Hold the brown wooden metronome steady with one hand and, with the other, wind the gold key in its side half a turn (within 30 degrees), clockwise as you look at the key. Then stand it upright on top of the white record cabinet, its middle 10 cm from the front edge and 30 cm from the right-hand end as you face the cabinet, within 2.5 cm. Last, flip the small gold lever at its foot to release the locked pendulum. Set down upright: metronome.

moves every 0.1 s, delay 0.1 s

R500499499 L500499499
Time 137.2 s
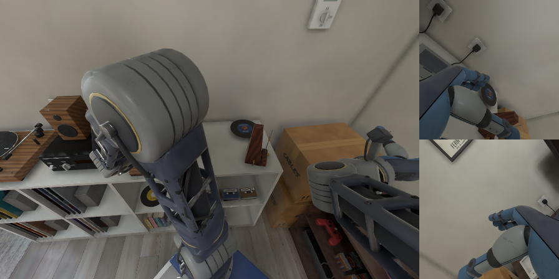C544 R604560310558491581582508443081t513490603i518589604m503590605r489590602e541525219 L475587357595492530525463411081t513510603i518411604m503411605r489410602e485525290

hold
Li501500500r500509501
Lm501500500r500536496
Li502500500m502500500r502554473
Lr502544457
Lr502521462
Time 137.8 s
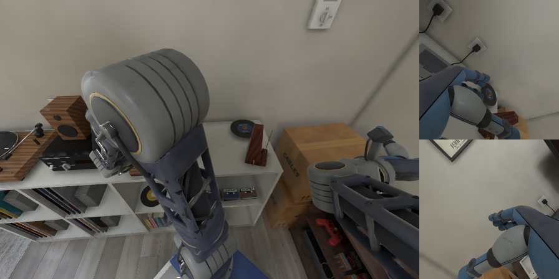C544 R604560310558491581581508443081t513490603i518589604m503590605r489590602e541525219 L475587357595492530525463411081t513510603i519411604m504411605r489446597e485525289

hold
hold
Lr500500496
Lr500499496
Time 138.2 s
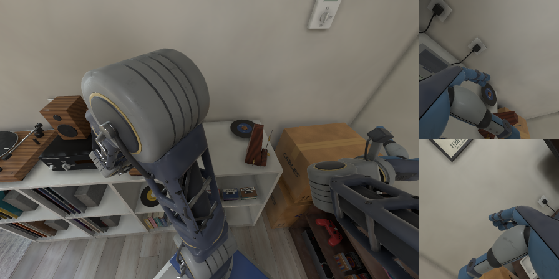C544 R604560310558491581581508443081t513490603i518589604m503590605r489590602e541525219 L475587357595492530525463411081t513511603i520411604m505411605r491467559e485525289

Ri501500500r500491501
Rm501500500r500464495
Ri502500500m502500500r502446473
Rr502456456
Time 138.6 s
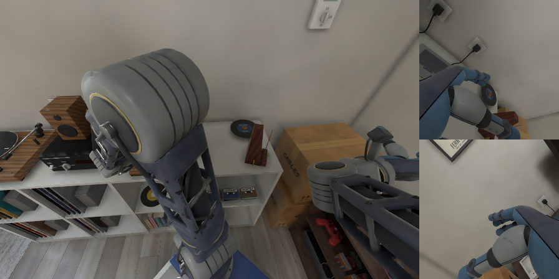C544 R604560310558491581581508443081t513490603i519589604m504590605r489566601e541525219 L475587357595492530525463411081t513511603i520411604m505411605r491466555e485525289

Rr502480460
hold
hold
R499500500t500501500m500499500r500500498 L501500500
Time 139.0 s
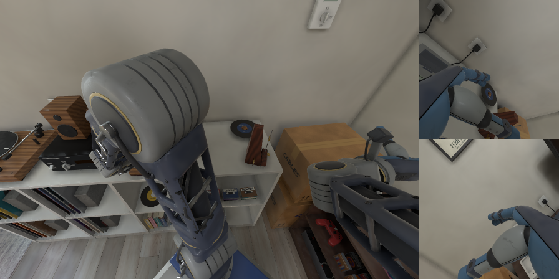C544 R604560310558491581581508443081t513489603i520589604m505590605r491534557e541525219 L475587357595492530525463411081t513511603i520411604m505411605r491466555e485525289

R496503505500499500500r500500499 L507502504501502504500
R492507511500498500500t500503501i500498501m500497500 L516503510503505508500
R490510516500497500500t500501501m500498500 L525504515504507511500
R488512520499496499500t500502501i500497501m500498500 L530506518504509514500t500499500i500501500m500501500
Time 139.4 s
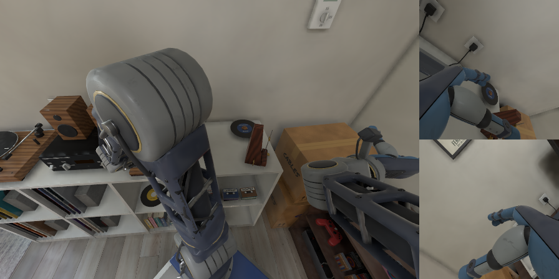C544 R602562314556491582583508444081t513491604i520588605m505588605r491534556e542525222 L480588360597498525523467408081t513511603i520411604m505411605r491466555e485525290

R487513522499496499500 L532507520504509515500
R486513522499495500500t500502500i500498500 L533507520505509515500
R486513522499495500500t500507501i500499500m500498500r500500499 L533507520505509515500
R486513521500496500500t500503500i500498500m500496500 L533507520505509515500m500501500
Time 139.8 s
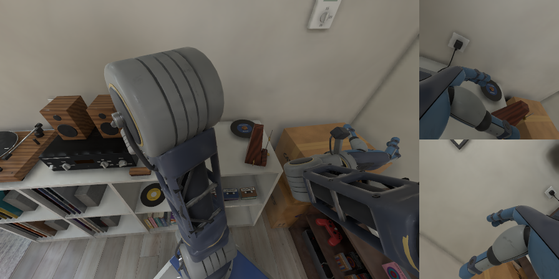C544 R596568323551492586586506450080t513493604i520585605m505587605r491534556e546524232 L494592368597519512516478404081t513509603i520412604m505411605r491466555e489525291

R486513522500496500500t500505502i500497501 L533507520504509515500t500499500
R487513522499496499500t500514503i500492502m500492501r500500498 L533507519504509515500t500499501i500501501
R487513521499496499500t500499500i500498500m500498500r500500501 L533507519505509515500
R487513521500496500500t500498500m500498500r500500501 L533506519505509514500m500501500
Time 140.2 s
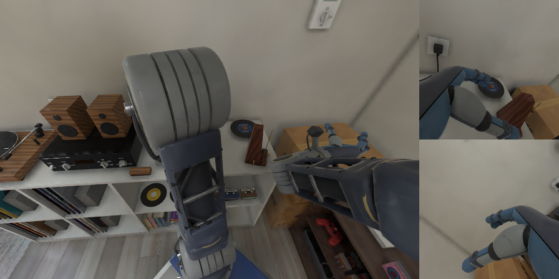C544 R590575334546493589589505454064t513503607i520580607m505580606r491534554e549524244 L508596377592540501506487401081t513509604i520412605m505412605r491466555e491525293

R486513522500495500500t500507500i500497500m500494499r500500499 L533506519505509514500
R486513522499495500500t500498498i500499499m500499499r500500501 L534506519505509515500t500499500
R487513521499496500500 L534507519505509515500
R487513521499496499500t500495498i500500499m500501500r500500501 L534507519505509515500i500501500m500501500
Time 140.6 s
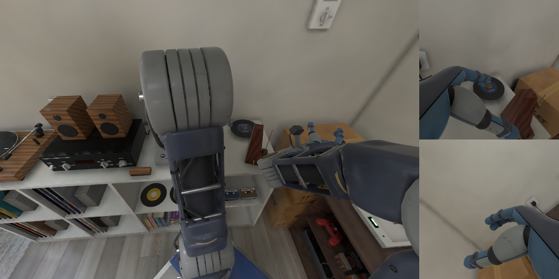C544 R584581344540493591592505460061t513503606i520578606m505577605r491534555e551526255 L523600385580559492494494400081t513508604i520413605m505413605r491466555e494526297

R487513522499496499500t500499500m500498501 L533507519505509515500
R487513522499496500500t500509501i500495500m500492500r500500498 L534506519505509515500m500501500
R486513521500495500500t500504500i500498500m500498500r500500499 L534506519504509515500
R486512520500495499500t500512500i500494501m500496500r500500498 L533506518505508514500t500499500
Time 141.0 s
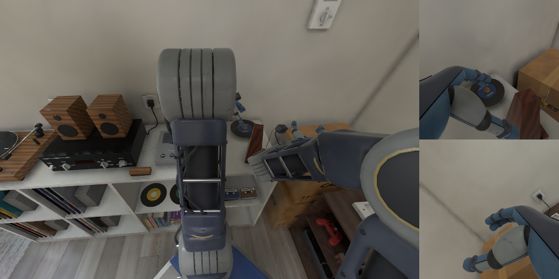C544 R579587354534494594594504466058t513504605i520576605m505574605r491534555e552530267 L537604394563576487481499402081t513508604i520414605m505414605r491466555e497528304

R489510518499496499500t500499499i500498500m500501500r500500501 L529506515504507512500
R492508514i500501500m500501500 L522505511503506510500
R495504507500499500500 L512502506
Rt500497500i500502500
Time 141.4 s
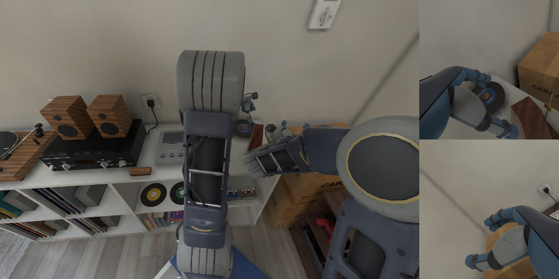C544 R574591361530495595595503470056t513505604i520574606m505574605r491534555e553534275 L548607400548586485471500404080t513507604i520414605m505414605r491466555e502530311

L500498499501500500500
hold
L499499499
hold
hold
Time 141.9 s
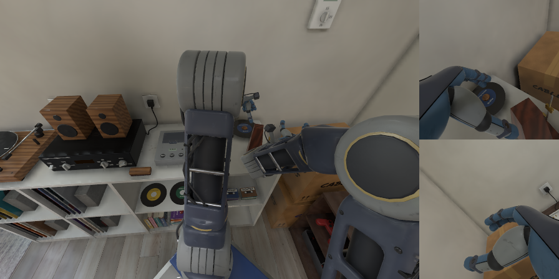C544 R574591361530495595595503470059t513503605i520575606m505575605r491534555e553534275 L548607400548587486471500404080t513507604i520414605m505414605r491466555e502531312

R499499498 L499498498
R499498498
hold
hold
hold
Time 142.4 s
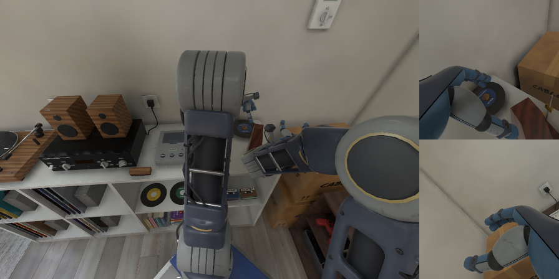C544 R574591361530495595595503470059t513503605i520575606m505575605r491534555e553534275 L548607400548587486471500404080t513507604i520414605m505414605r491466555e502530312

L501506489t500499501i500501500m500502500
L504513481500499500500t500496501i500504500m500505500
L508522483t500490501i500504501m500503500
L511528489t500495500i500505500m500504500
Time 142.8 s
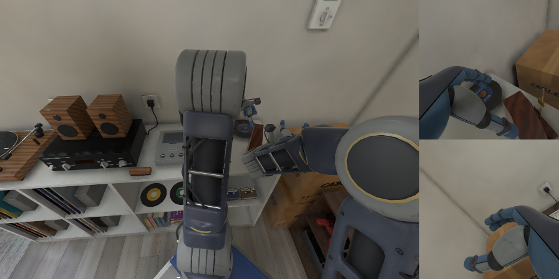C544 R574591361530495595595503470059t513503605i520575606m505575605r491534555e553534275 L549611395548587486472500404075t513504605i520417605m505417605r491466555e502530310

L512529493t500497500i500503500m500503500
L512525494t500488501i500508501m500509500r500500498
L511521495t500498500i501500500m500502500r501500500e498507515
L509517496t500490500i500504500m500505500r500500499
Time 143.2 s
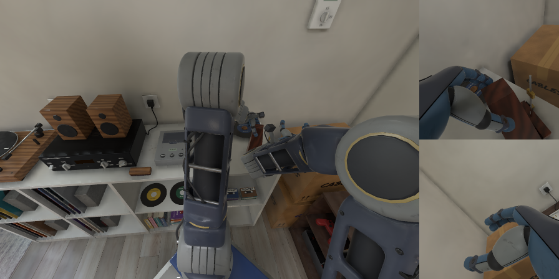C544 R574591361530495595595503470059t513503605i520575606m505575605r491534555e553534275 L555623392548587486472500404059t513495606i520423606m505423605r491466554e502532315

L507513497t500505499i500500499m500499500r500500501
L506510497t500497500i500501500m500504500
L503505498t500506499i500499500m500499500
Li500499500
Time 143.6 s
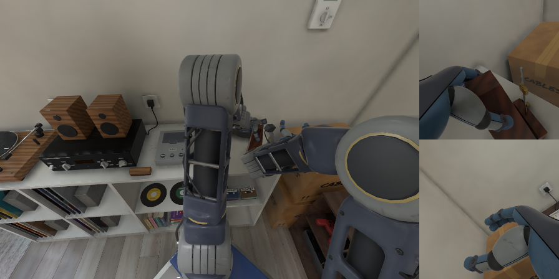C544 R574591361530495595595503470059t513503605i520575606m505575605r491534555e553534275 L558629392548587486472500404056t513494605i520424606m505425605r492466555e502534319

hold
Lt500496500i500503500m500505500
Lm500505500
Lt500495500i500504500m500505500
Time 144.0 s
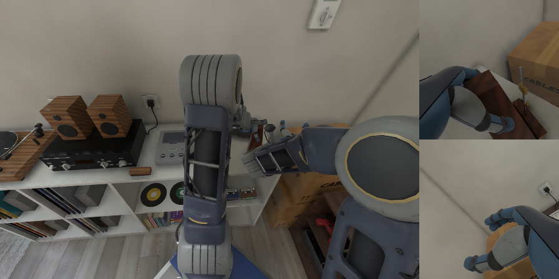C544 R574591361530495595595503470059t513503605i520575606m505575605r491534555e553534275 L558629392548587486472500404057t513496605i520425606m505426605r492466555e502534320

Lt500496500i500503500m500505500
Lt500496500i500504500m501500500
Lt500496500i500504500m500499500
Lt500496500i500504500m500499500
Lt500496500i500499500
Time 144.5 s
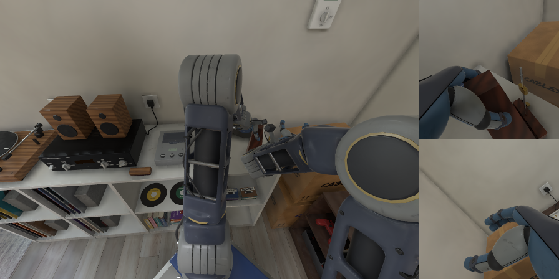C544 R574591361530495595595503470059t513503605i520575606m505575605r491534555e553534275 L558629392548587486472500404048t513489605i520430606m505427605r492466555e502534320

Lt500496500
Li500502500m500503500
Lt501484497i499510499m500509498r500500498
Lt502471492i499516498m500516497
Lt503468489i499517497m499517496r500500497
Lt503467489i499519497m499518496
Lr500500498
Lr500500498
Lr500500498
hold
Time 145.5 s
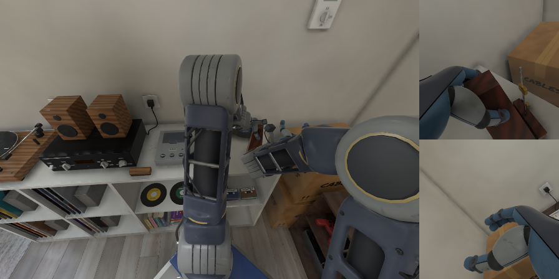C544 R574591361530495595595503470059t513503605i520575606m505575605r491534555e553534275 L558629392548587486472500404042t513485605i520431605m505430605r492466551e502534320

Lr500499498
hold
L500499500
Lr500499498
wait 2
R494505503500498500500t500502500m500499500 L499493501
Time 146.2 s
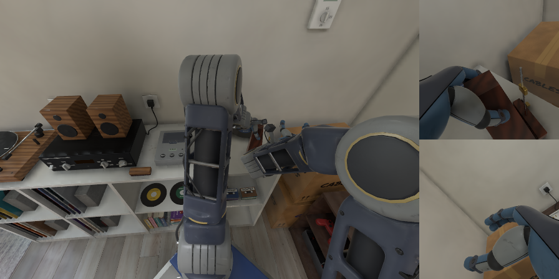C544 R574591361530495595595503470059t513503605i520575606m505575605r491534555e553534275 L558629392548587486472500404042t513486605i520431605m505430605r492464547e502534320

R489511508500496500500t500509500i500497500m500495500r500500499 L499486502500499500500
R484516512499494500500t500503500i500499500m500498500r501500500 L498477503500498500500
R480519514499493500500t501512500i500494500m500494500r500500498 L495470505500498500500
R478521516499493499500t500501500i500496500m500498500r500500501 L493468508500497500500
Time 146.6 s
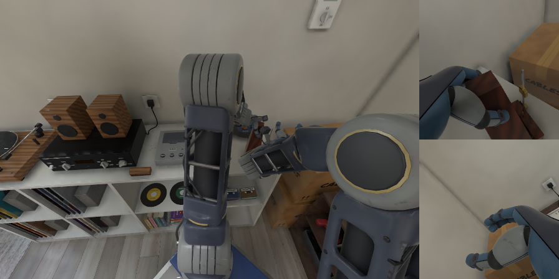C544 R570595364525495597597503475051t513508605i520574606m505572605r492534555e552537279 L557624393548587486473500404042t512485605i520432605m505430605r492464547e502533317

R479521517499493499500t500502500i500496500m500496500r500500501 L491468512501495500500
R479521516499493500500i500499500m500499500r500500501 L489468516501493500500
R479521516499493500500t500507499i500497500m500496500r500500499 L486467519500492500500
R479522516499493499500t500503500i500496500m500496500r500501500 L485466521500492499500
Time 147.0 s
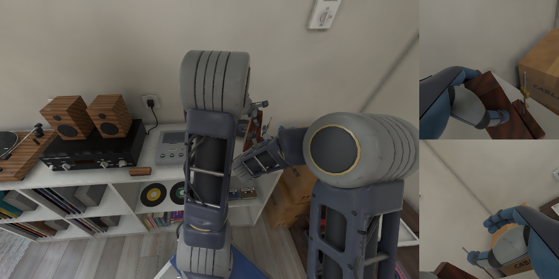C544 R561605372515497599599502485045t513511605i520569606m505568605r492534556e551543289 L554612398549587490480500402042t512485605i520432605m505430605r492464547e504530311

R479521516499493499500t500504500i500495500m500495500r500500501 L484465522500491499500
R479521516498493500500i500495500m500496500r500500501 L484465523500491500500
R480520516498493500500t500506499i500497499r500500499 L484466522500491500500
R482517513499494499500t500502500i500496500m500498500r500500499 L486471519501492500500
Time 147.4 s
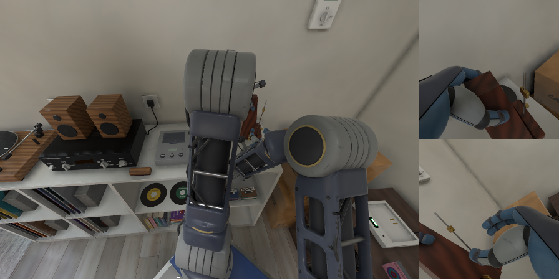C544 R551615380504499600600501496035t513516605i520564606m505563605r492534556e549551298 L548598408550587496493500400042t512485605i520432605m505430605r492464547e505530310

R487513509500496499500t500510498i500494499m500495499r500500499 L490477514501494500500
R493507505500497500500t500499500i500498500m500499500r500500501 L494486508500496500500
R498502501 Lt505466488
hold
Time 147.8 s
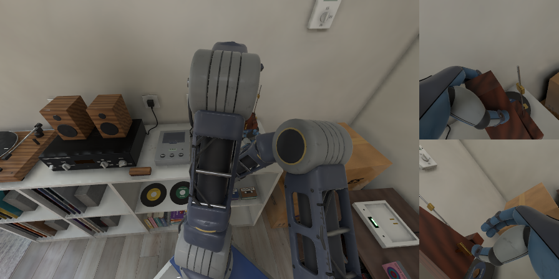C544 R545621384498500600600500502024t513522604i520559605m505559605r492534555e547556302 L543589415550587501502500400042t512485605i520432605m505430605r492464547e506530310

hold
R498499504
R497499510500501501500t500505500i500498500m500497500r500500499
R497500515500501502500t500503500i500497500
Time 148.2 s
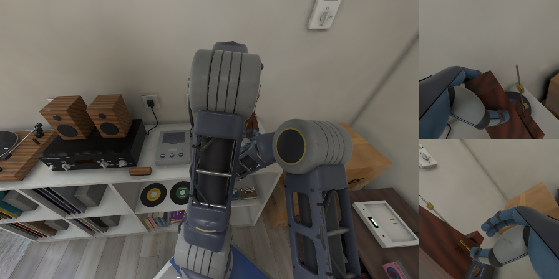C544 R545621385497500600600500503029t513518604i520560605m505561605r492534556e547557303 L543589415550587501502500400042t512485605i520432605m505430605r492464547e506530311

R497500517500500502500t500508499i500496500m500496499
R497499516t500502500m500497500
R498498514t500507498i500497499m500496499
R500499510t500500501i500498500m500498501r500500501
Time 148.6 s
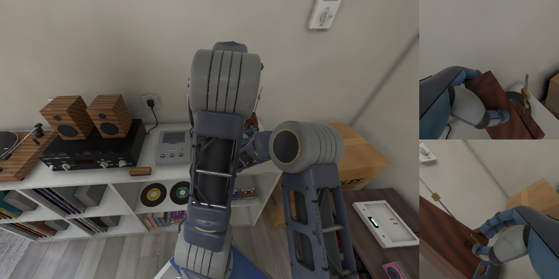C544 R544621393498500600600503502020t513524604i520557605m505557605r492534555e546559305 L543589415550587501502500400042t512485605i520432605m505430605r492464547e506530311

R500500507t500508498i500496499m500497499r500500499
R500499503t500498501i500500501m500500501r500500501
Rt500506499i500497500m500496499r500500499
R500498499t500495502i500501501m500501501r500500501
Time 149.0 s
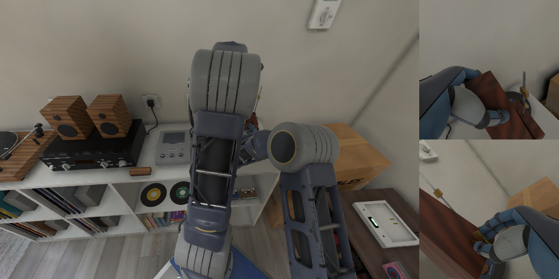C544 R544621396498500600600503502012t513529603i520553605m505554604r492534555e546561306 L543589415550587501502500400042t512485605i520432605m505430605r492464547e506530311

Rt500501501i500496500m500496500
Rt500501501i500496500m500496501
Rt500504500i500495500
Rt500505500i500495500m500495500
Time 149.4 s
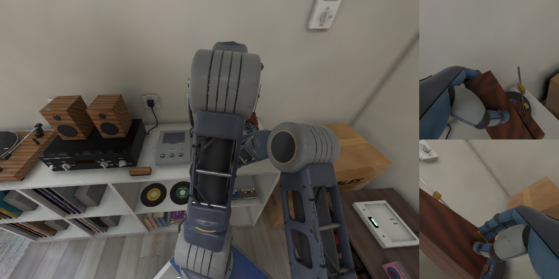C544 R544621396498500600600503502010t513528605i520551605m505551605r492534556e546561306 L543589415550587501502500400042t512485605i520432605m505430605r492464547e506530311

Rt500505500i500495500m500494500
Rt500504500i500495500
Rt500501500i500496500m500499500
Rt501513495i499495498m500495497r500500499
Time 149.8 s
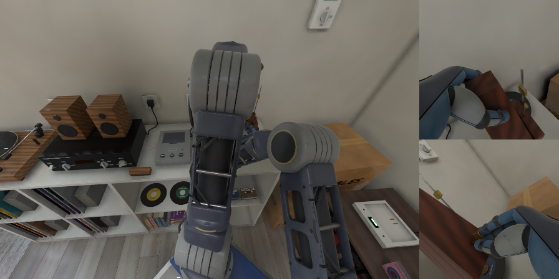C544 R544621396498500600600503502002t513531605i520546606m505546606r492534556e546561306 L543589415550587501502500400042t512485605i520432605m505430605r492464547e506530311

Rt503525488i497490495m499489493r500500497
Rt504532481i496486492m499485490
Rt504530483i497485492
Rt504530483i496484492m500485491r500500498
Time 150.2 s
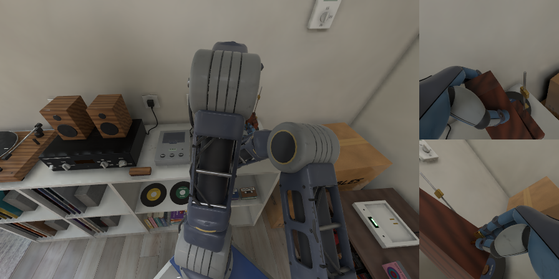C544 R544621396498500600600503502000t513534604i520545605m504545605r492534553e546561306 L543589415550587501502500400042t512485605i520432605m505430605r492464547e506530311

Rr500500498 Lt506466488i498518497m500517496
Rr500500498
hold
Rm498486492r500500498
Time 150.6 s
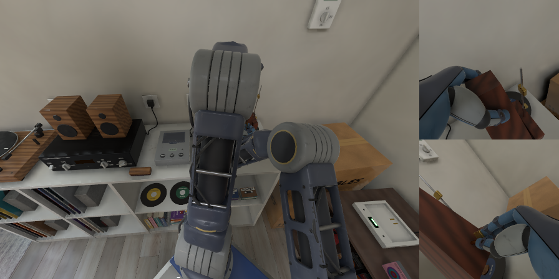C544 R544621396498500600600503502000t513534604i518545605m506544605r492534551e546561306 L543589415550587501502500400042t513485605i520432605m505430605r492464547e506530311

R500499499501500501500
R500499499500500508500
R499499499500500516500r500501498
R499499499500500524500
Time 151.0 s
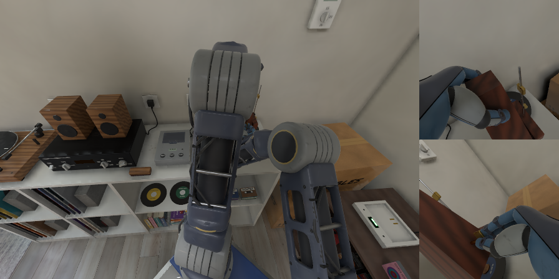C544 R544621396498500600600507502000t513534604i518545605m505544605r492534549e547561306 L543589415550587501502500400042t514485605i519431605m505430605r492464547e506530311

R500499499499500529500
R500499499499500532500
R499499499499500533500t503530483r500501499
R500499499499499533500 Lt504466488
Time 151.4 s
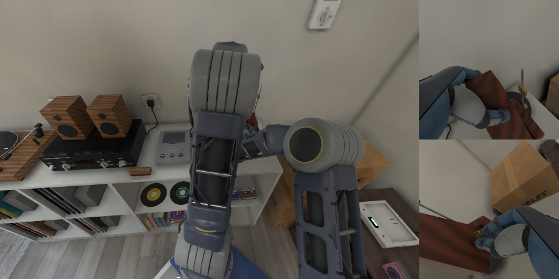C544 R544621396498499600588547502000t513534604i518545605m505544605r492535548e554556302 L543589415550587501502500400042t514485605i519432605m505430605r492464547e506530311

R500499498500499533500
R500499498499500532500
R500499499499500532500
R500499499499500533500
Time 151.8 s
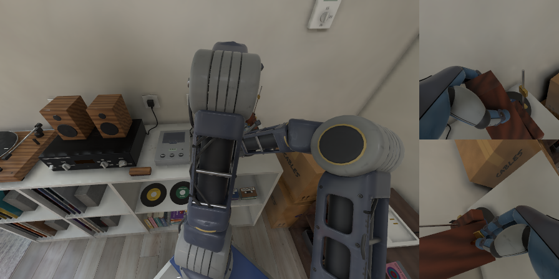C544 R544621396498499600556583501000t513534604i518545605m505544605r492536547e563552297 L543589415550587501502500400042t513485605i519432605m505430605r492464547e506530311

R500499499500499533500
R500499499500499532500
R500499499499500532500e536509493
R500499499499500532500
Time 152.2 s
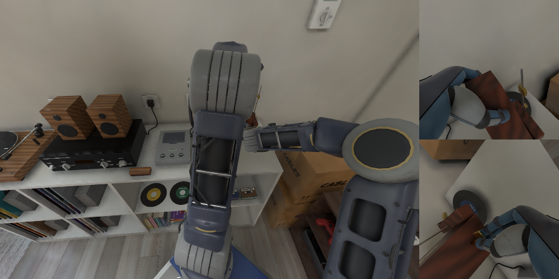C544 R544621396499499600510600501000t513534604i518545605m505544605r492536547e575551292 L543589415550587501502500400042t513485605i519432605m505430605r492464547e506530311

R501500499500499532500
R500500499500499533500
R500500499500500533500
R500499499500500532500 L499496499
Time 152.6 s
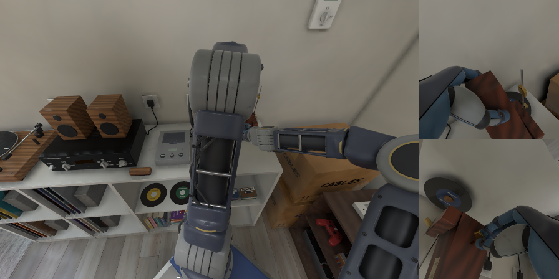C544 R544621396499500600462592500000t513534604i518545605m505544605r492536547e593560290 L543589415550587501502500400042t513486605i519432605m505430605r492464547e506530311

R500500499500500532500
R500500499500499533500
R500500499500499533500
R500500499500500532500
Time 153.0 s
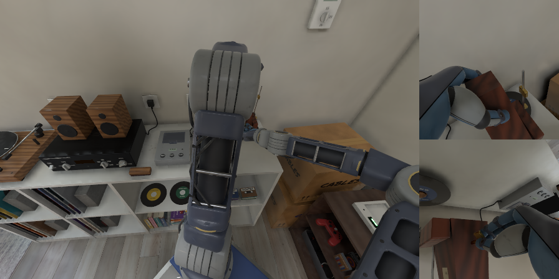C544 R543621396499500600422563499000t513534604i518545605m505544605r492536547e612583289 L543589415550587501502500400042t513486605i519432605m505430605r492464547e506530310

R500500499500500532500
R500501499499500532500
R500501499499500532500
R499501499500500528500 Lt504466488
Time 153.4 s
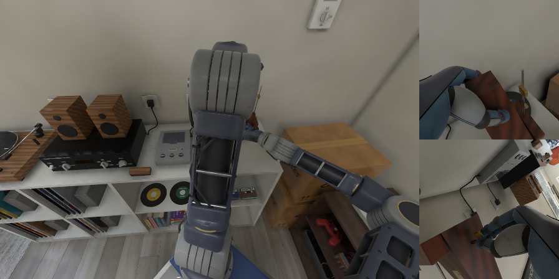C544 R544621396499500600402519499000t513534604i518545605m505544605r492536547e621613287 L543589415550587501502500400042t513486605i519432605m505430605r492464547e506530310

R499502499500500522500
R498502499500500512500
hold
Rt502530483
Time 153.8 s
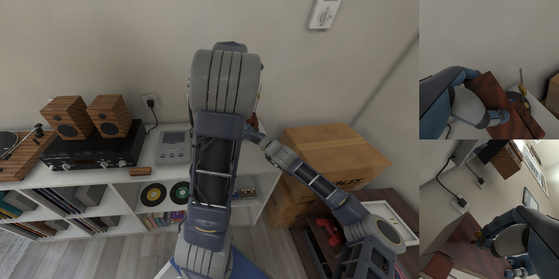C544 R544621396499500600401487499000t513534604i518545605m505544605r492536547e619636286 L543589415550587501502500400042t512485605i519432605m505430605r492464547e506530310

R499500499500500500500
Rt501525488i499487494m499488494
R499500499t500510496i500495498m499495498
Rt500499500i499501500m500501500
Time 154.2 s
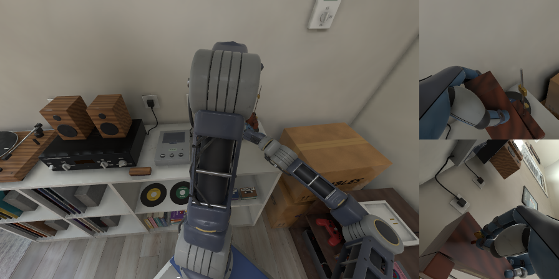C544 R544621396499500600401486499000t512534604i519545605m505544605r492536547e618636286 L543589415550587501502500400042t512485605i519432605m505430605r492464547e506530311

Rt501497500i499503500m502503500
Rt501496500i499505500m501505500
Rt501491500i500510500m501511500r500499503
Rt500492500i501508500m501509500r500499504
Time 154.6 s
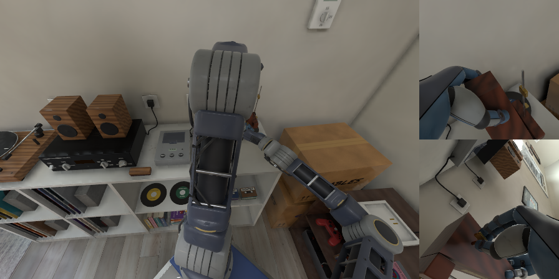C544 R544621396499500600401487499004t513531604i518548605m505547605r492536547e618636286 L543589415550587501502500400042t512485605i519432605m505430605r492464547e506530310

Ri501505500r500499504
Ri501501500m500501500r500499505
Ri501500500r500499504
Rr500499504
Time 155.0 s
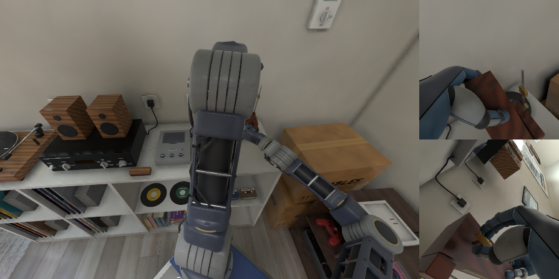C544 R544621396499500600401487499020t513523604i519556605m506556605r492535552e618636286 L543589415550587501502500400042t512485605i519432605m505430605r492464547e506530310

R500499496
R500499493
R500499490
R499499487
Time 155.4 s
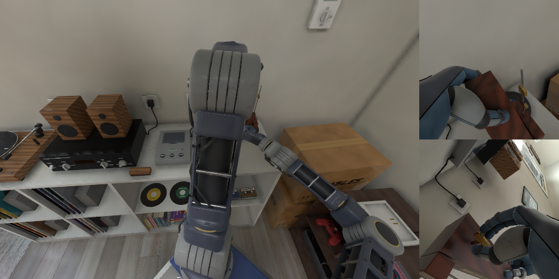C544 R544621395499500600401487499020t513523604i520556605m505555605r492534556e619637285 L543589415550587501502500400042t512485605i519432605m505430605r492464547e506530310

R499498486
R500498486m500501500 L499498498500501500500
R500500486 L497500497500505500500
R498502486499500500500t500499500i500501500 L494504495500509500500
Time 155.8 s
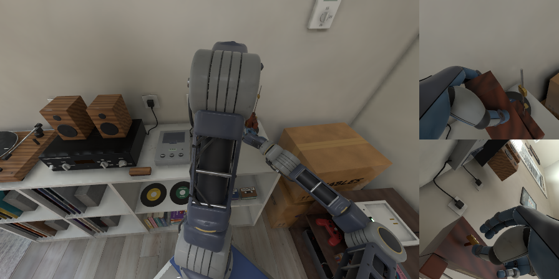C544 R544621390499500600401487499020t513523604i520556605m505555605r492534556e620640282 L543589415550587501502500400042t512485605i519432605m505430605r492464547e506530311

R497505487497500499500m500501500 L490507493500513499500
R495507487496500499500t500498500i500502500m500502500 L488510491500517499500
R494508487495500499500 L488511491500519500500
R494509488495499499500t500498500i500502500m500502500 L489511490500519500500
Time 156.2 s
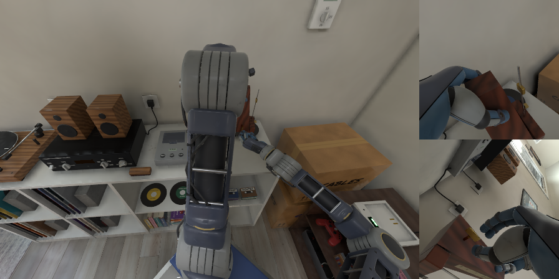C544 R543624384499503600401487499022t513522604i520557605m505557605r492534556e621642279 L540593412549587491483500401042t512485605i519432605m505430605r492464547e502531313

R494510488494499499500 L488510490500518499500
R493511488494500499500t500498500i500502500m500502500 L487511491499518499500
R493512489494500498500 L488511491500519500500
R492512489493499498500t500497500i500503500m500502500 L488511491500519500500
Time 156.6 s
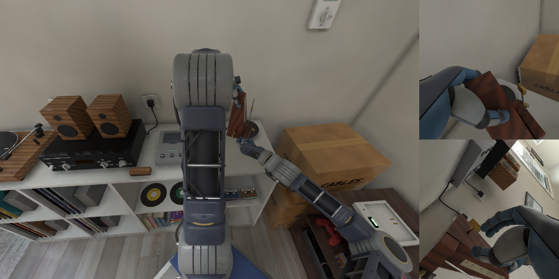C544 R540629379498512599401489500026t513520604i520559605m505559605r492534556e622643277 L535598408545586477456499410042t512485605i519432605m505430605r492464547e498534319

R493511489493499498500t500498500i500502500 L489511490499518500500
R492512489493499499500t500497500i500503500m500502500 L489511490499518500500
R492513489493500499500m500502500 L489511490500519499500
R492513489493500498500t500497500i500502500m500503500 L489511491500519499500
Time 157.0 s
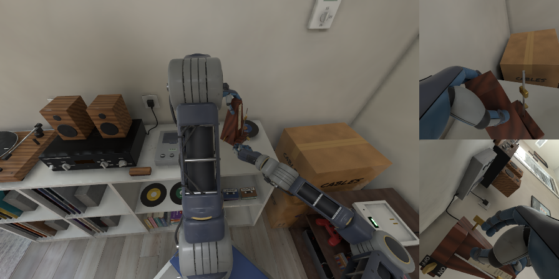C544 R537635375498522597400491500031t512517604i520561605m505561605r492534556e622642277 L530604404537586465433499426042t512485605i519432605m505430605r492464547e494538326

R492512490493499498500t500498500 L489511490499519500500
R493512490493499498500t500498500i500502500m500502500 L489511490499518500500
R492512489494499498500 L489511490500518500500
R492512490494500499500t500498500i500503500m500502500 L490512490500519499500
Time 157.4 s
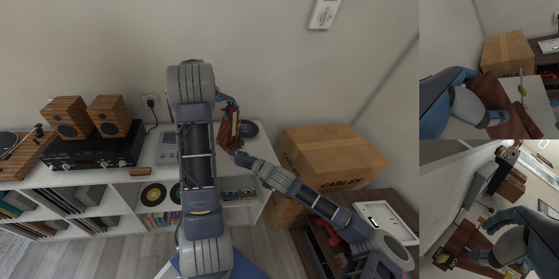C544 R534641371498532595400494500036t512515604i520564605m506564605r492534556e622641278 L525610400526586456415499447042t512485605i519432605m505430605r492464547e491543333

R492513490493500499500t500498500i500502500 L489512490500519499500
R492513490493499498500t500497500i500502500m500503500 L489512490499518500500
R492512490493499498500 L489513490499518500500
R493512490493499499500t500497500i500502500m500503500 L490514490500518500500
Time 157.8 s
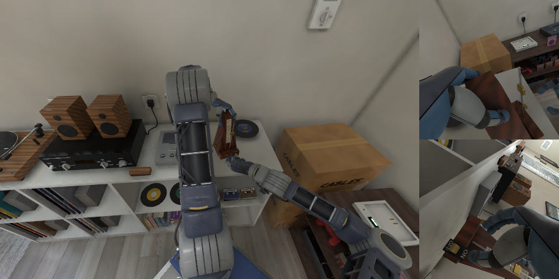C544 R530647366498542591400496500041t512513604i520566605m506566605r492534556e622641279 L520616396514585450404499473042t512485605i519432605m505430605r492464547e489548339

R493512490493500499500i500502500 L491514491500516500500
R492512490493500498500t500497500i500503500m500502500 L493513493500513500500
R492513489493499498500 L496513496500507500500
R493513490493499498500i500502500m500502500 L499511497500503500500
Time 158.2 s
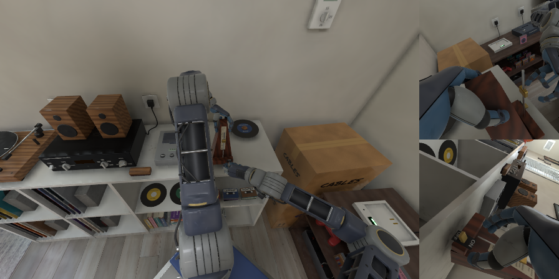C544 R527653362498551586400498499046t512510604i520568605m506569605r492534556e621641280 L516624392502585448400500496042t512485605i519432605m505430605r492464547e488553344

R494511491494500499500 L500509498
R494508493496500499500 L500506500
L499502500
R499501498
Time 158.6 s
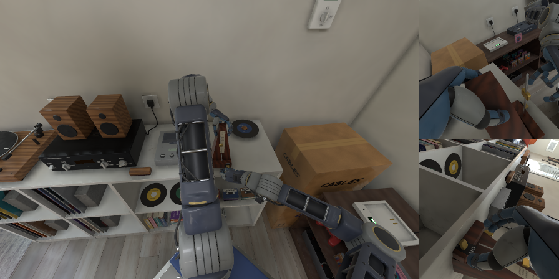C544 R525658359499558581400500499049t512509604i520570605m506571605r492534556e620641282 L515629392500585448400500499042t512485605i519432605m505430605r492464547e488555345

hold
hold
hold
hold
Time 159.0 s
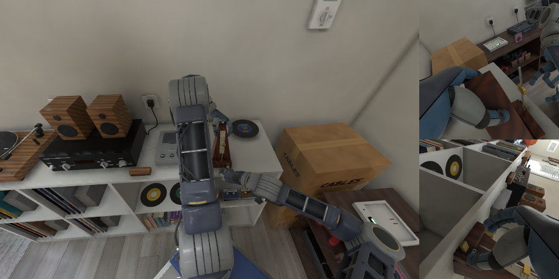C544 R524659358499558581400500499049t512509604i520570605m506571605r492534556e620641282 L515629392500585448400500499042t513485605i519432605m505430605r492464547e488555346

R500498499499500500500
hold
Rt501499500i500501500m500499500
Rt500495501i498505501m499492498 L500499499
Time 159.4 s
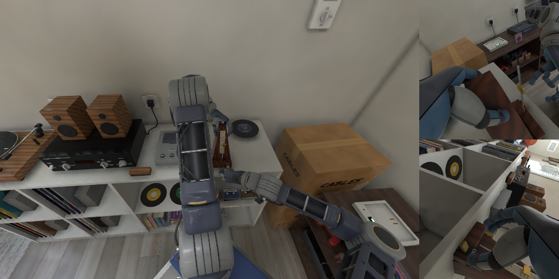C544 R524659358499559581400500499049t512509604i520570605m506571605r492534556e620640282 L515629392500585448400500499042t513485605i519432605m505430605r492464547e488555346

Rt500489501i496512501m498477486
Rt500485499i495515499m499470470
Rt501486498i495512497m501476462
Ri496507498
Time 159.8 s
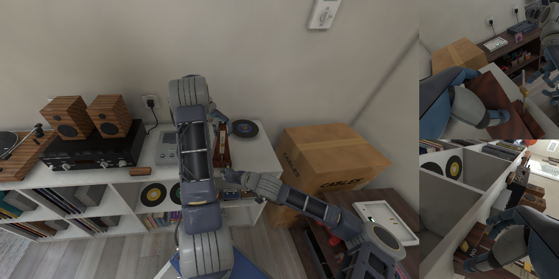C544 R525659358499559581400500499054t512499605i517582606m504548591r492534556e620640282 L515629392500585448400500499042t513485605i519432605m505430605r492464547e488555346

hold
Rm500499495
hold
hold
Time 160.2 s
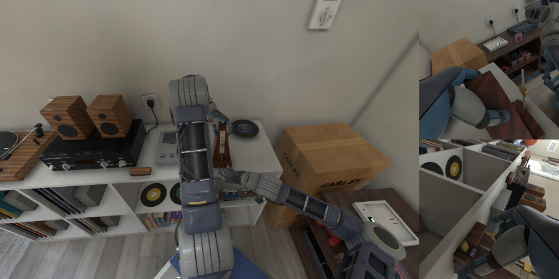C544 R525659358499559581400500499061t513490603i513589604m505537564r492534556e620640282 L515629392500585448400500499042t513485605i519432605m505430605r492464547e488555346

L500498499
hold
hold
hold
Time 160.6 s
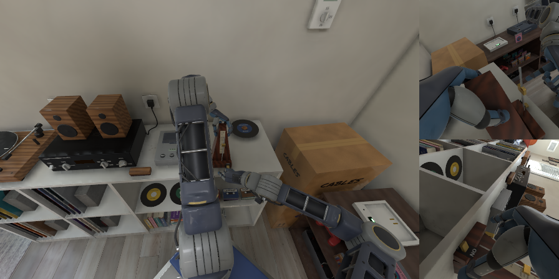C544 R525659358499559581400500499060t513490603i513589604m505536562r492534556e620640282 L515629392500585448400500499042t513485605i519432605m505430605r492464547e488555346

hold
hold
hold
hold
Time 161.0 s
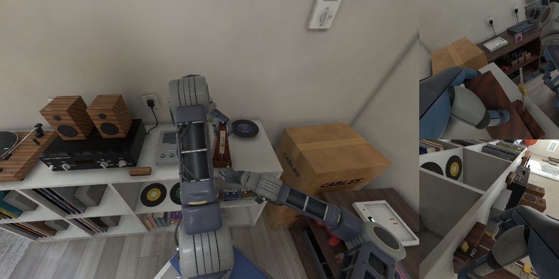C544 R525659358499559581400500499060t513490603i513589604m505536562r492534556e620640282 L515629392500585448400500499042t513485605i519432605m505430605r492464547e488555346

hold
Rt500510501i500491501 L500499499t502482496i499509499m500509498
Lt500501500i500501500m500501500
Ri500492501 Lt500502500i500498500m500498500
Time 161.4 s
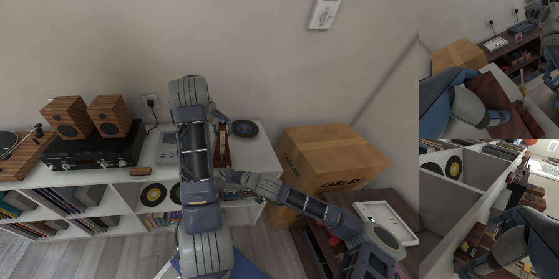C544 R525659358499559581400500499053t513494604i513584605m505536562r492534556e620640282 L515629392500585448400500499043t513486605i519431605m505430605r492464547e488555346

Rt500506500i500494500 Lt500503500i500496500m500496500
Rt500509501i500490501r500500499 L499499499t500512499i500489500m500489500r500501502
Rt500503500i500497500r500501500 Lt500514499r500501504
Lt500509500i500496500m500496500r500502505
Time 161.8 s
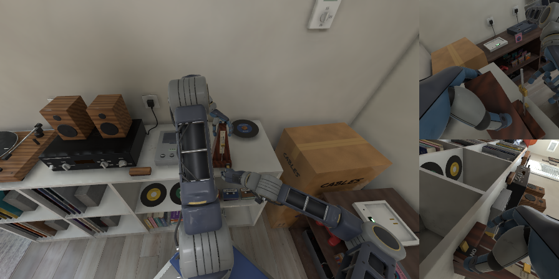C544 R525659358499559581400500499038t513504605i513574606m505536562r492534555e620640282 L515629392500585448400500499058t512494604i520424606m505423606r492465548e488555346

Lt500502500i500502500m500503500r500501505
Lr500501504
Rr500499500 Lt500498500r500500503
hold
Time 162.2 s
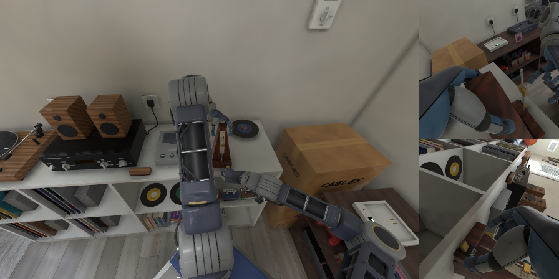C544 R525659358499559581400500499040t513503604i513575605m505536562r492534556e620640282 L515629392500585448400500499063t512499604i519423606m505423606r492466554e488555346

hold
R499503505t500505500i500494500 L500492501t500501500i500498500m500498500
R499507511501499500500t500511500i500488500 L499485504t500503500i500496500m500496500
R498510514t500512500i500488500 L499478507
R499511516t500502500i500498500e496495508 L500472508500499500500t500504500i500496500m500496500
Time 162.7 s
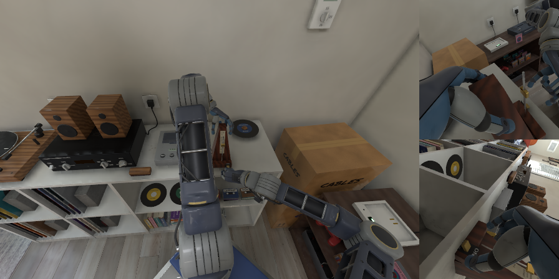C544 R524660361498559581400500498033t513507604i513570605m505536562r492533556e619640283 L515626393500585448400499499065t512500604i520422606m505422606r492466555e488555345

R499510515t500506499i501494499m500500499r500500499 L500466509500496500500
R499508512t500507500i500495500m500501500r500501500 L499462509500493500500
R499506509t500503500i500496500m500500501 L498460509500488500500
R500505508t499503501i499497501m500500501 L498460508500485500500
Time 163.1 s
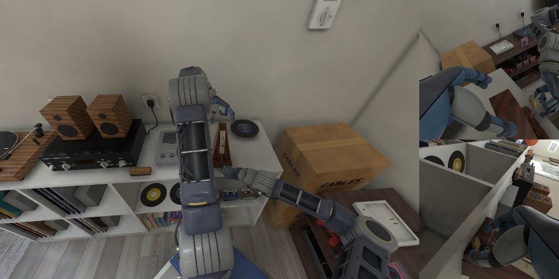C544 R524665367498559581400500498021t513516604i513562605m505537562r492534555e617639286 L515612397503585448400499493073t512504604i520418606m505418606r492466555e488553344

R500504506t500503500i500497500 L498465507500487500500
R499503504t500501500i500499500r500499500 L499474505500490500500
Rt500505499i500494499m500500499 L500485502500494500500
R500500500t499500500i500499500m500500499
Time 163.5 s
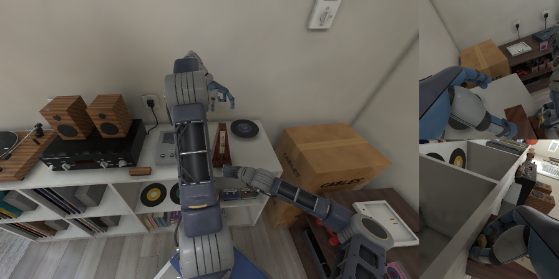C544 R524667371498559581400500498016t513519604i513559605m505536563r492534556e616640288 L515598401513585450403499474073t512504604i520418606m505418606r492466555e488550340

Rt500505499i500495499r500500499
Rt500503500i500496500m500500501r500501500
Rm500500501
Rt500503501i500497501r500500501
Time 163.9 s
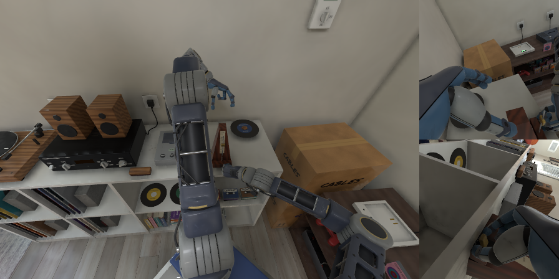C544 R524667371498559581400500498010t513523604i513555605m505536562r492534555e616640288 L515597401513585450404499473073t512504604i520418606m505418606r492466555e488549340

Ri500496500
Rt500504500i501495500
Rt500505500i500499500
Rt500505500
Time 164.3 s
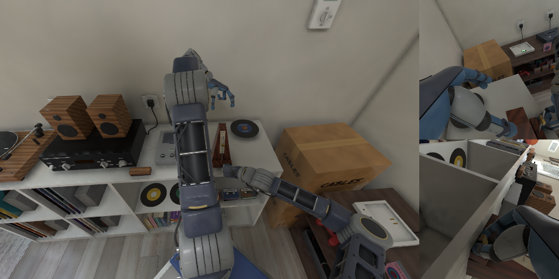C544 R524667371498559581400500498006t513526605i513552606m505536563r492534556e616640288 L515597401513585450404499473073t512504604i520418606m505418606r492466555e488549340

Rt500501500i500497499
Rt500505498i501491497m500500499r500500499
Rt500510496i502486495m500500497r500500497
Rt501514495i503483494
Rm500500497
Rm500500497r500500498
R500499499r500500498
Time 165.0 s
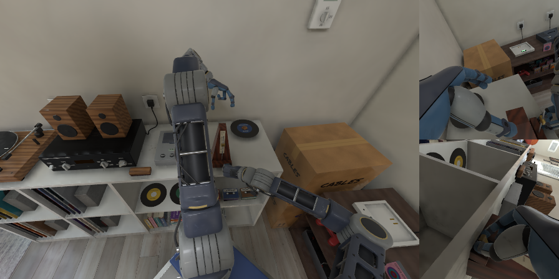C544 R524667371498559581400500498002t513529604i513550605m505537559r492534553e616640288 L515597401513585450404499473073t512504604i520418606m505418606r492466555e488549340

Rm500500497r500500498
R500499499499500500500
R500498499496500500500m500500497r500500498
R500497500493500499500
R500496500489500499500
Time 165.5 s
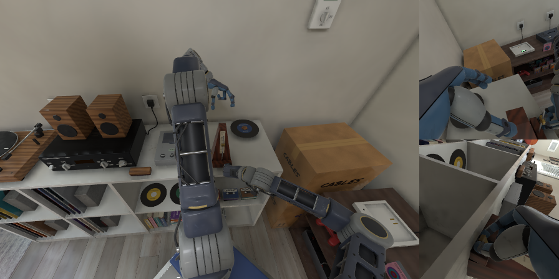C544 R524667371498561579400500498002t513528604i513550605m505537556r492534551e616638288 L515597401513585450404499473073t512504604i520418606m505418606r492466555e488549340

R500495500487500500500i502486494m500501498r500501498
R499495500486500500500
R500495500486500499500
R500495500486499499500
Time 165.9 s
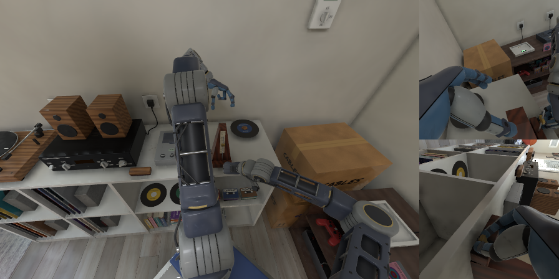C544 R524667371498574567400500498003t513528604i513549605m505538553r492535548e615627293 L515597401513585450404499473073t512504604i520418606m505418606r492466555e488549340

R500495501486500500500i502486495r500501499
R499495501486500500500
R499495502486500499500
R499495502486500499500
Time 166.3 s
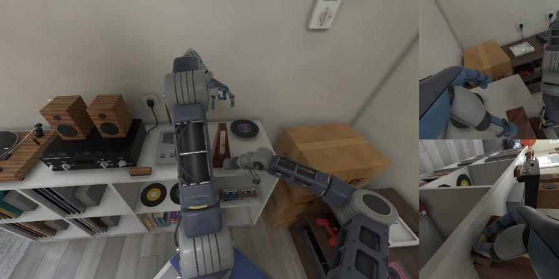C544 R524665371499587550400500497003t513528604i513549605m505538553r492536547e611619298 L515597401513585450404499473073t512504604i520418606m505418606r492466555e488549340

R499495502487500500500
R500496501489500500500
R500497501491500499500
R500498500495500499500
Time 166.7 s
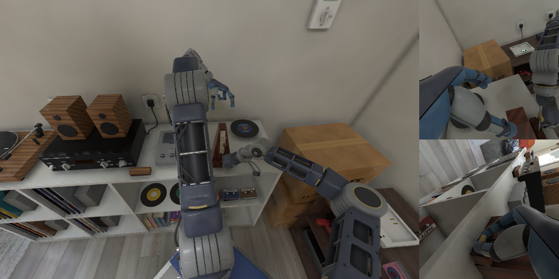C544 R524664371499595532400500497003t513528604i513549605m505538553r492536547e607618302 L515597401513585450404499473073t512504604i520418606m505418606r492466555e488549340

hold
R500498499
hold
hold
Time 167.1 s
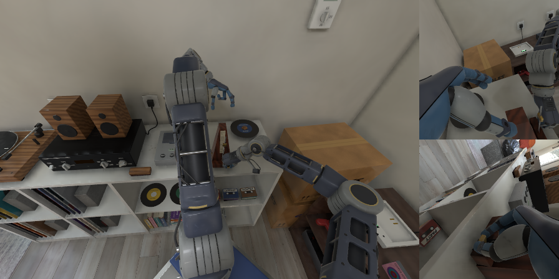C544 R524664371500596527400501497003t513528604i513549605m505538553r492536547e605617303 L515597401513585450404499473073t512504604i520418606m505418606r492466555e488549339

hold
Rt501509497i502492497
Rt500501500i500499500
Rt500498500i500502500
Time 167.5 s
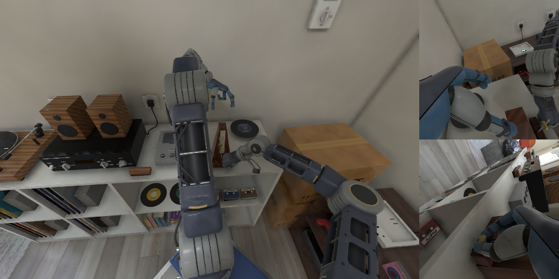C544 R524664371500596527400501497003t513528604i513550605m505538553r492536547e605617303 L515597401513585450404499473073t512504604i520418606m505418606r492466555e488549340

Rt500496500i499503500
Rt500494500i499507500m500500501r500499501
Rt500494500m500501503r500499504
Rt500497500m500499505
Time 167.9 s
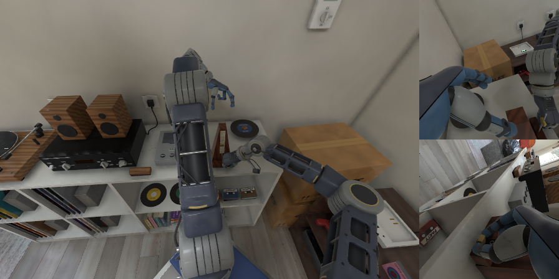C544 R524664371500596528400501497009t513524605i513553606m505538553r492536547e605617303 L515597401513585450404499473073t512504604i520418606m505418606r492466555e488549340

Rm500499503r500499505
Rm500499505r500499505
Rm500500504
R500499497m500500504
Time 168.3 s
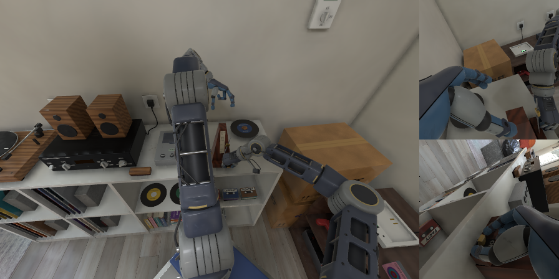C544 R524664371500596528400501497014t513521605i512558606m505537558r492534553e605617303 L515597401513585450404499473073t512504604i520418606m505418606r492466555e488549340

R500497492
R500494486t500499500m500500502
R500491480501500500500
R501489476503500501500t500496500i501504500e515494488
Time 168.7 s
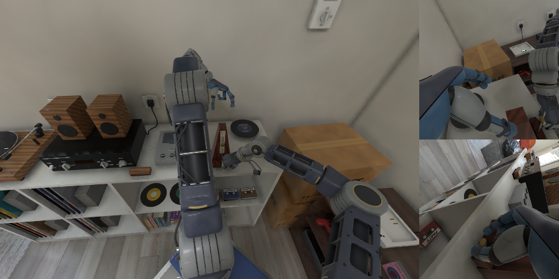C544 R524663368500596528400501497014t513521605i512558606m506537562r492534555e607616302 L515597401513585450404499473073t512504604i520418606m505418606r492466555e488549340

R501485472506500501500t500496500e517493484
R501481470508500500500t500492500i500508500e519488481
R501479468510500500500t500493500
R501479469511500501500t500493500i500507500
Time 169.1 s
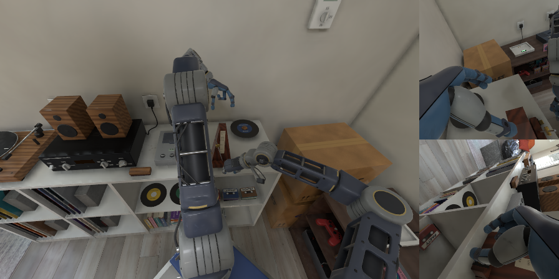C544 R524657357500594535400501497021t513516605i513563606m506537562r492534555e614611295 L515597401513585450404499473073t512504604i520418606m505418606r492466555e488549340

R500482473510500501500t500494500i500505500
R500487480507500500500t500496500
R500493490503499500500
hold
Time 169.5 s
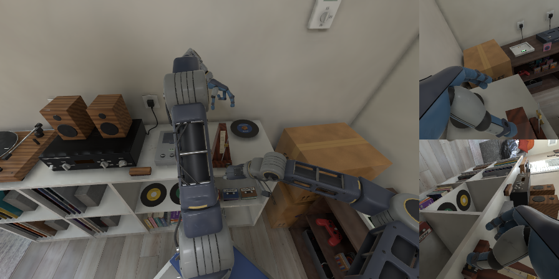C544 R525650347499588548400500498032t513509605i513570606m506537562r492534555e621605287 L515597401513585450404499473073t512504604i520418606m505418606r492466555e488549340

hold
hold
hold
hold
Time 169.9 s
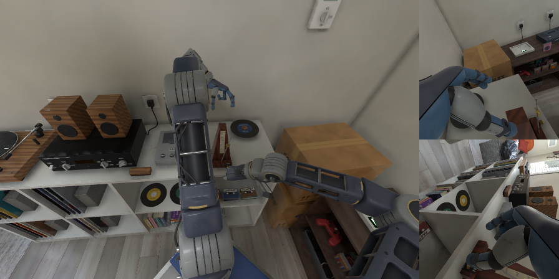C544 R525649346499587549400500497033t513508605i513570606m506537562r492534555e621605286 L515597401513585450404499473073t512504604i520418606m505418606r492466555e488549340

hold
hold
hold
hold
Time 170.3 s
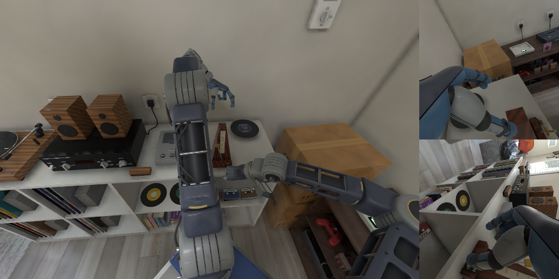C544 R525649346499587549400500497033t513508605i513570606m506537562r492534555e621605286 L515597401513585450404499473073t512504604i520418606m505418606r492466555e488549340

hold
hold
hold
hold
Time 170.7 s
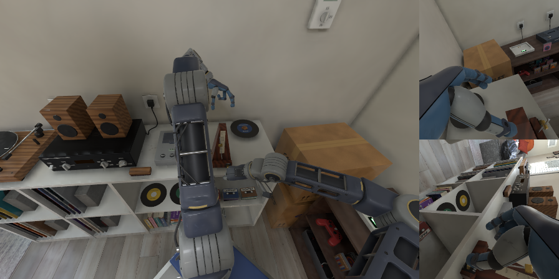C544 R525649346499587548400500497033t513508605i513570606m506537562r492534555e621605286 L515597401513585450404499473073t512504604i520418606m505418606r492466555e488549340

hold
hold
hold
hold
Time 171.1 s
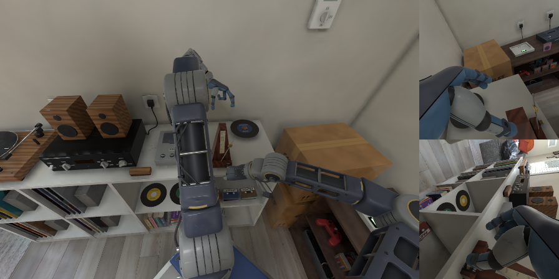C544 R525649346499587549400500497033t513508605i513570606m506537562r492534555e621605286 L515597401513585450404499473073t512504604i520418606m505418606r492466555e488549340

hold
hold
hold
hold
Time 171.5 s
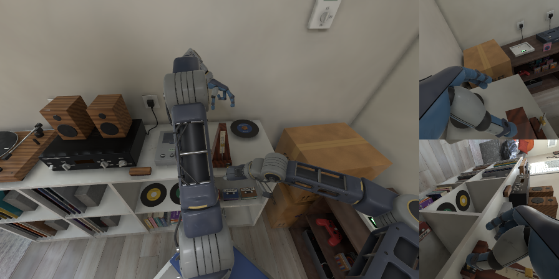C544 R525649346499587549400500497033t513508605i513570606m506537562r492534555e621605286 L515597401513585450404499473073t512504604i520418606m505418606r492466555e488549340

hold
hold
hold
hold
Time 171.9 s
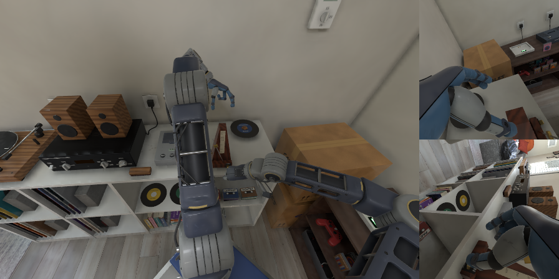C544 R525649346499587549400500497033t513508605i513570606m506537562r492534555e621605286 L515597401513585450404499473073t512504604i520418606m505418606r492466555e488549340

hold
hold
hold
hold
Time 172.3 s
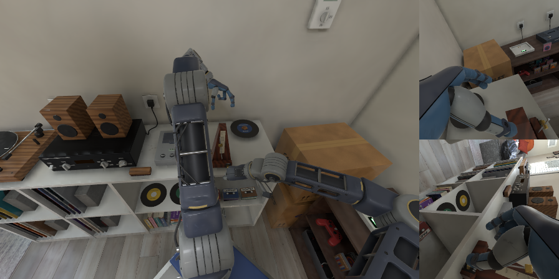C544 R525649346499587549400500497033t513508605i513570606m506537562r492534555e621605286 L515597401513585450404499473073t512504604i520418606m505418606r492466555e488549340

done
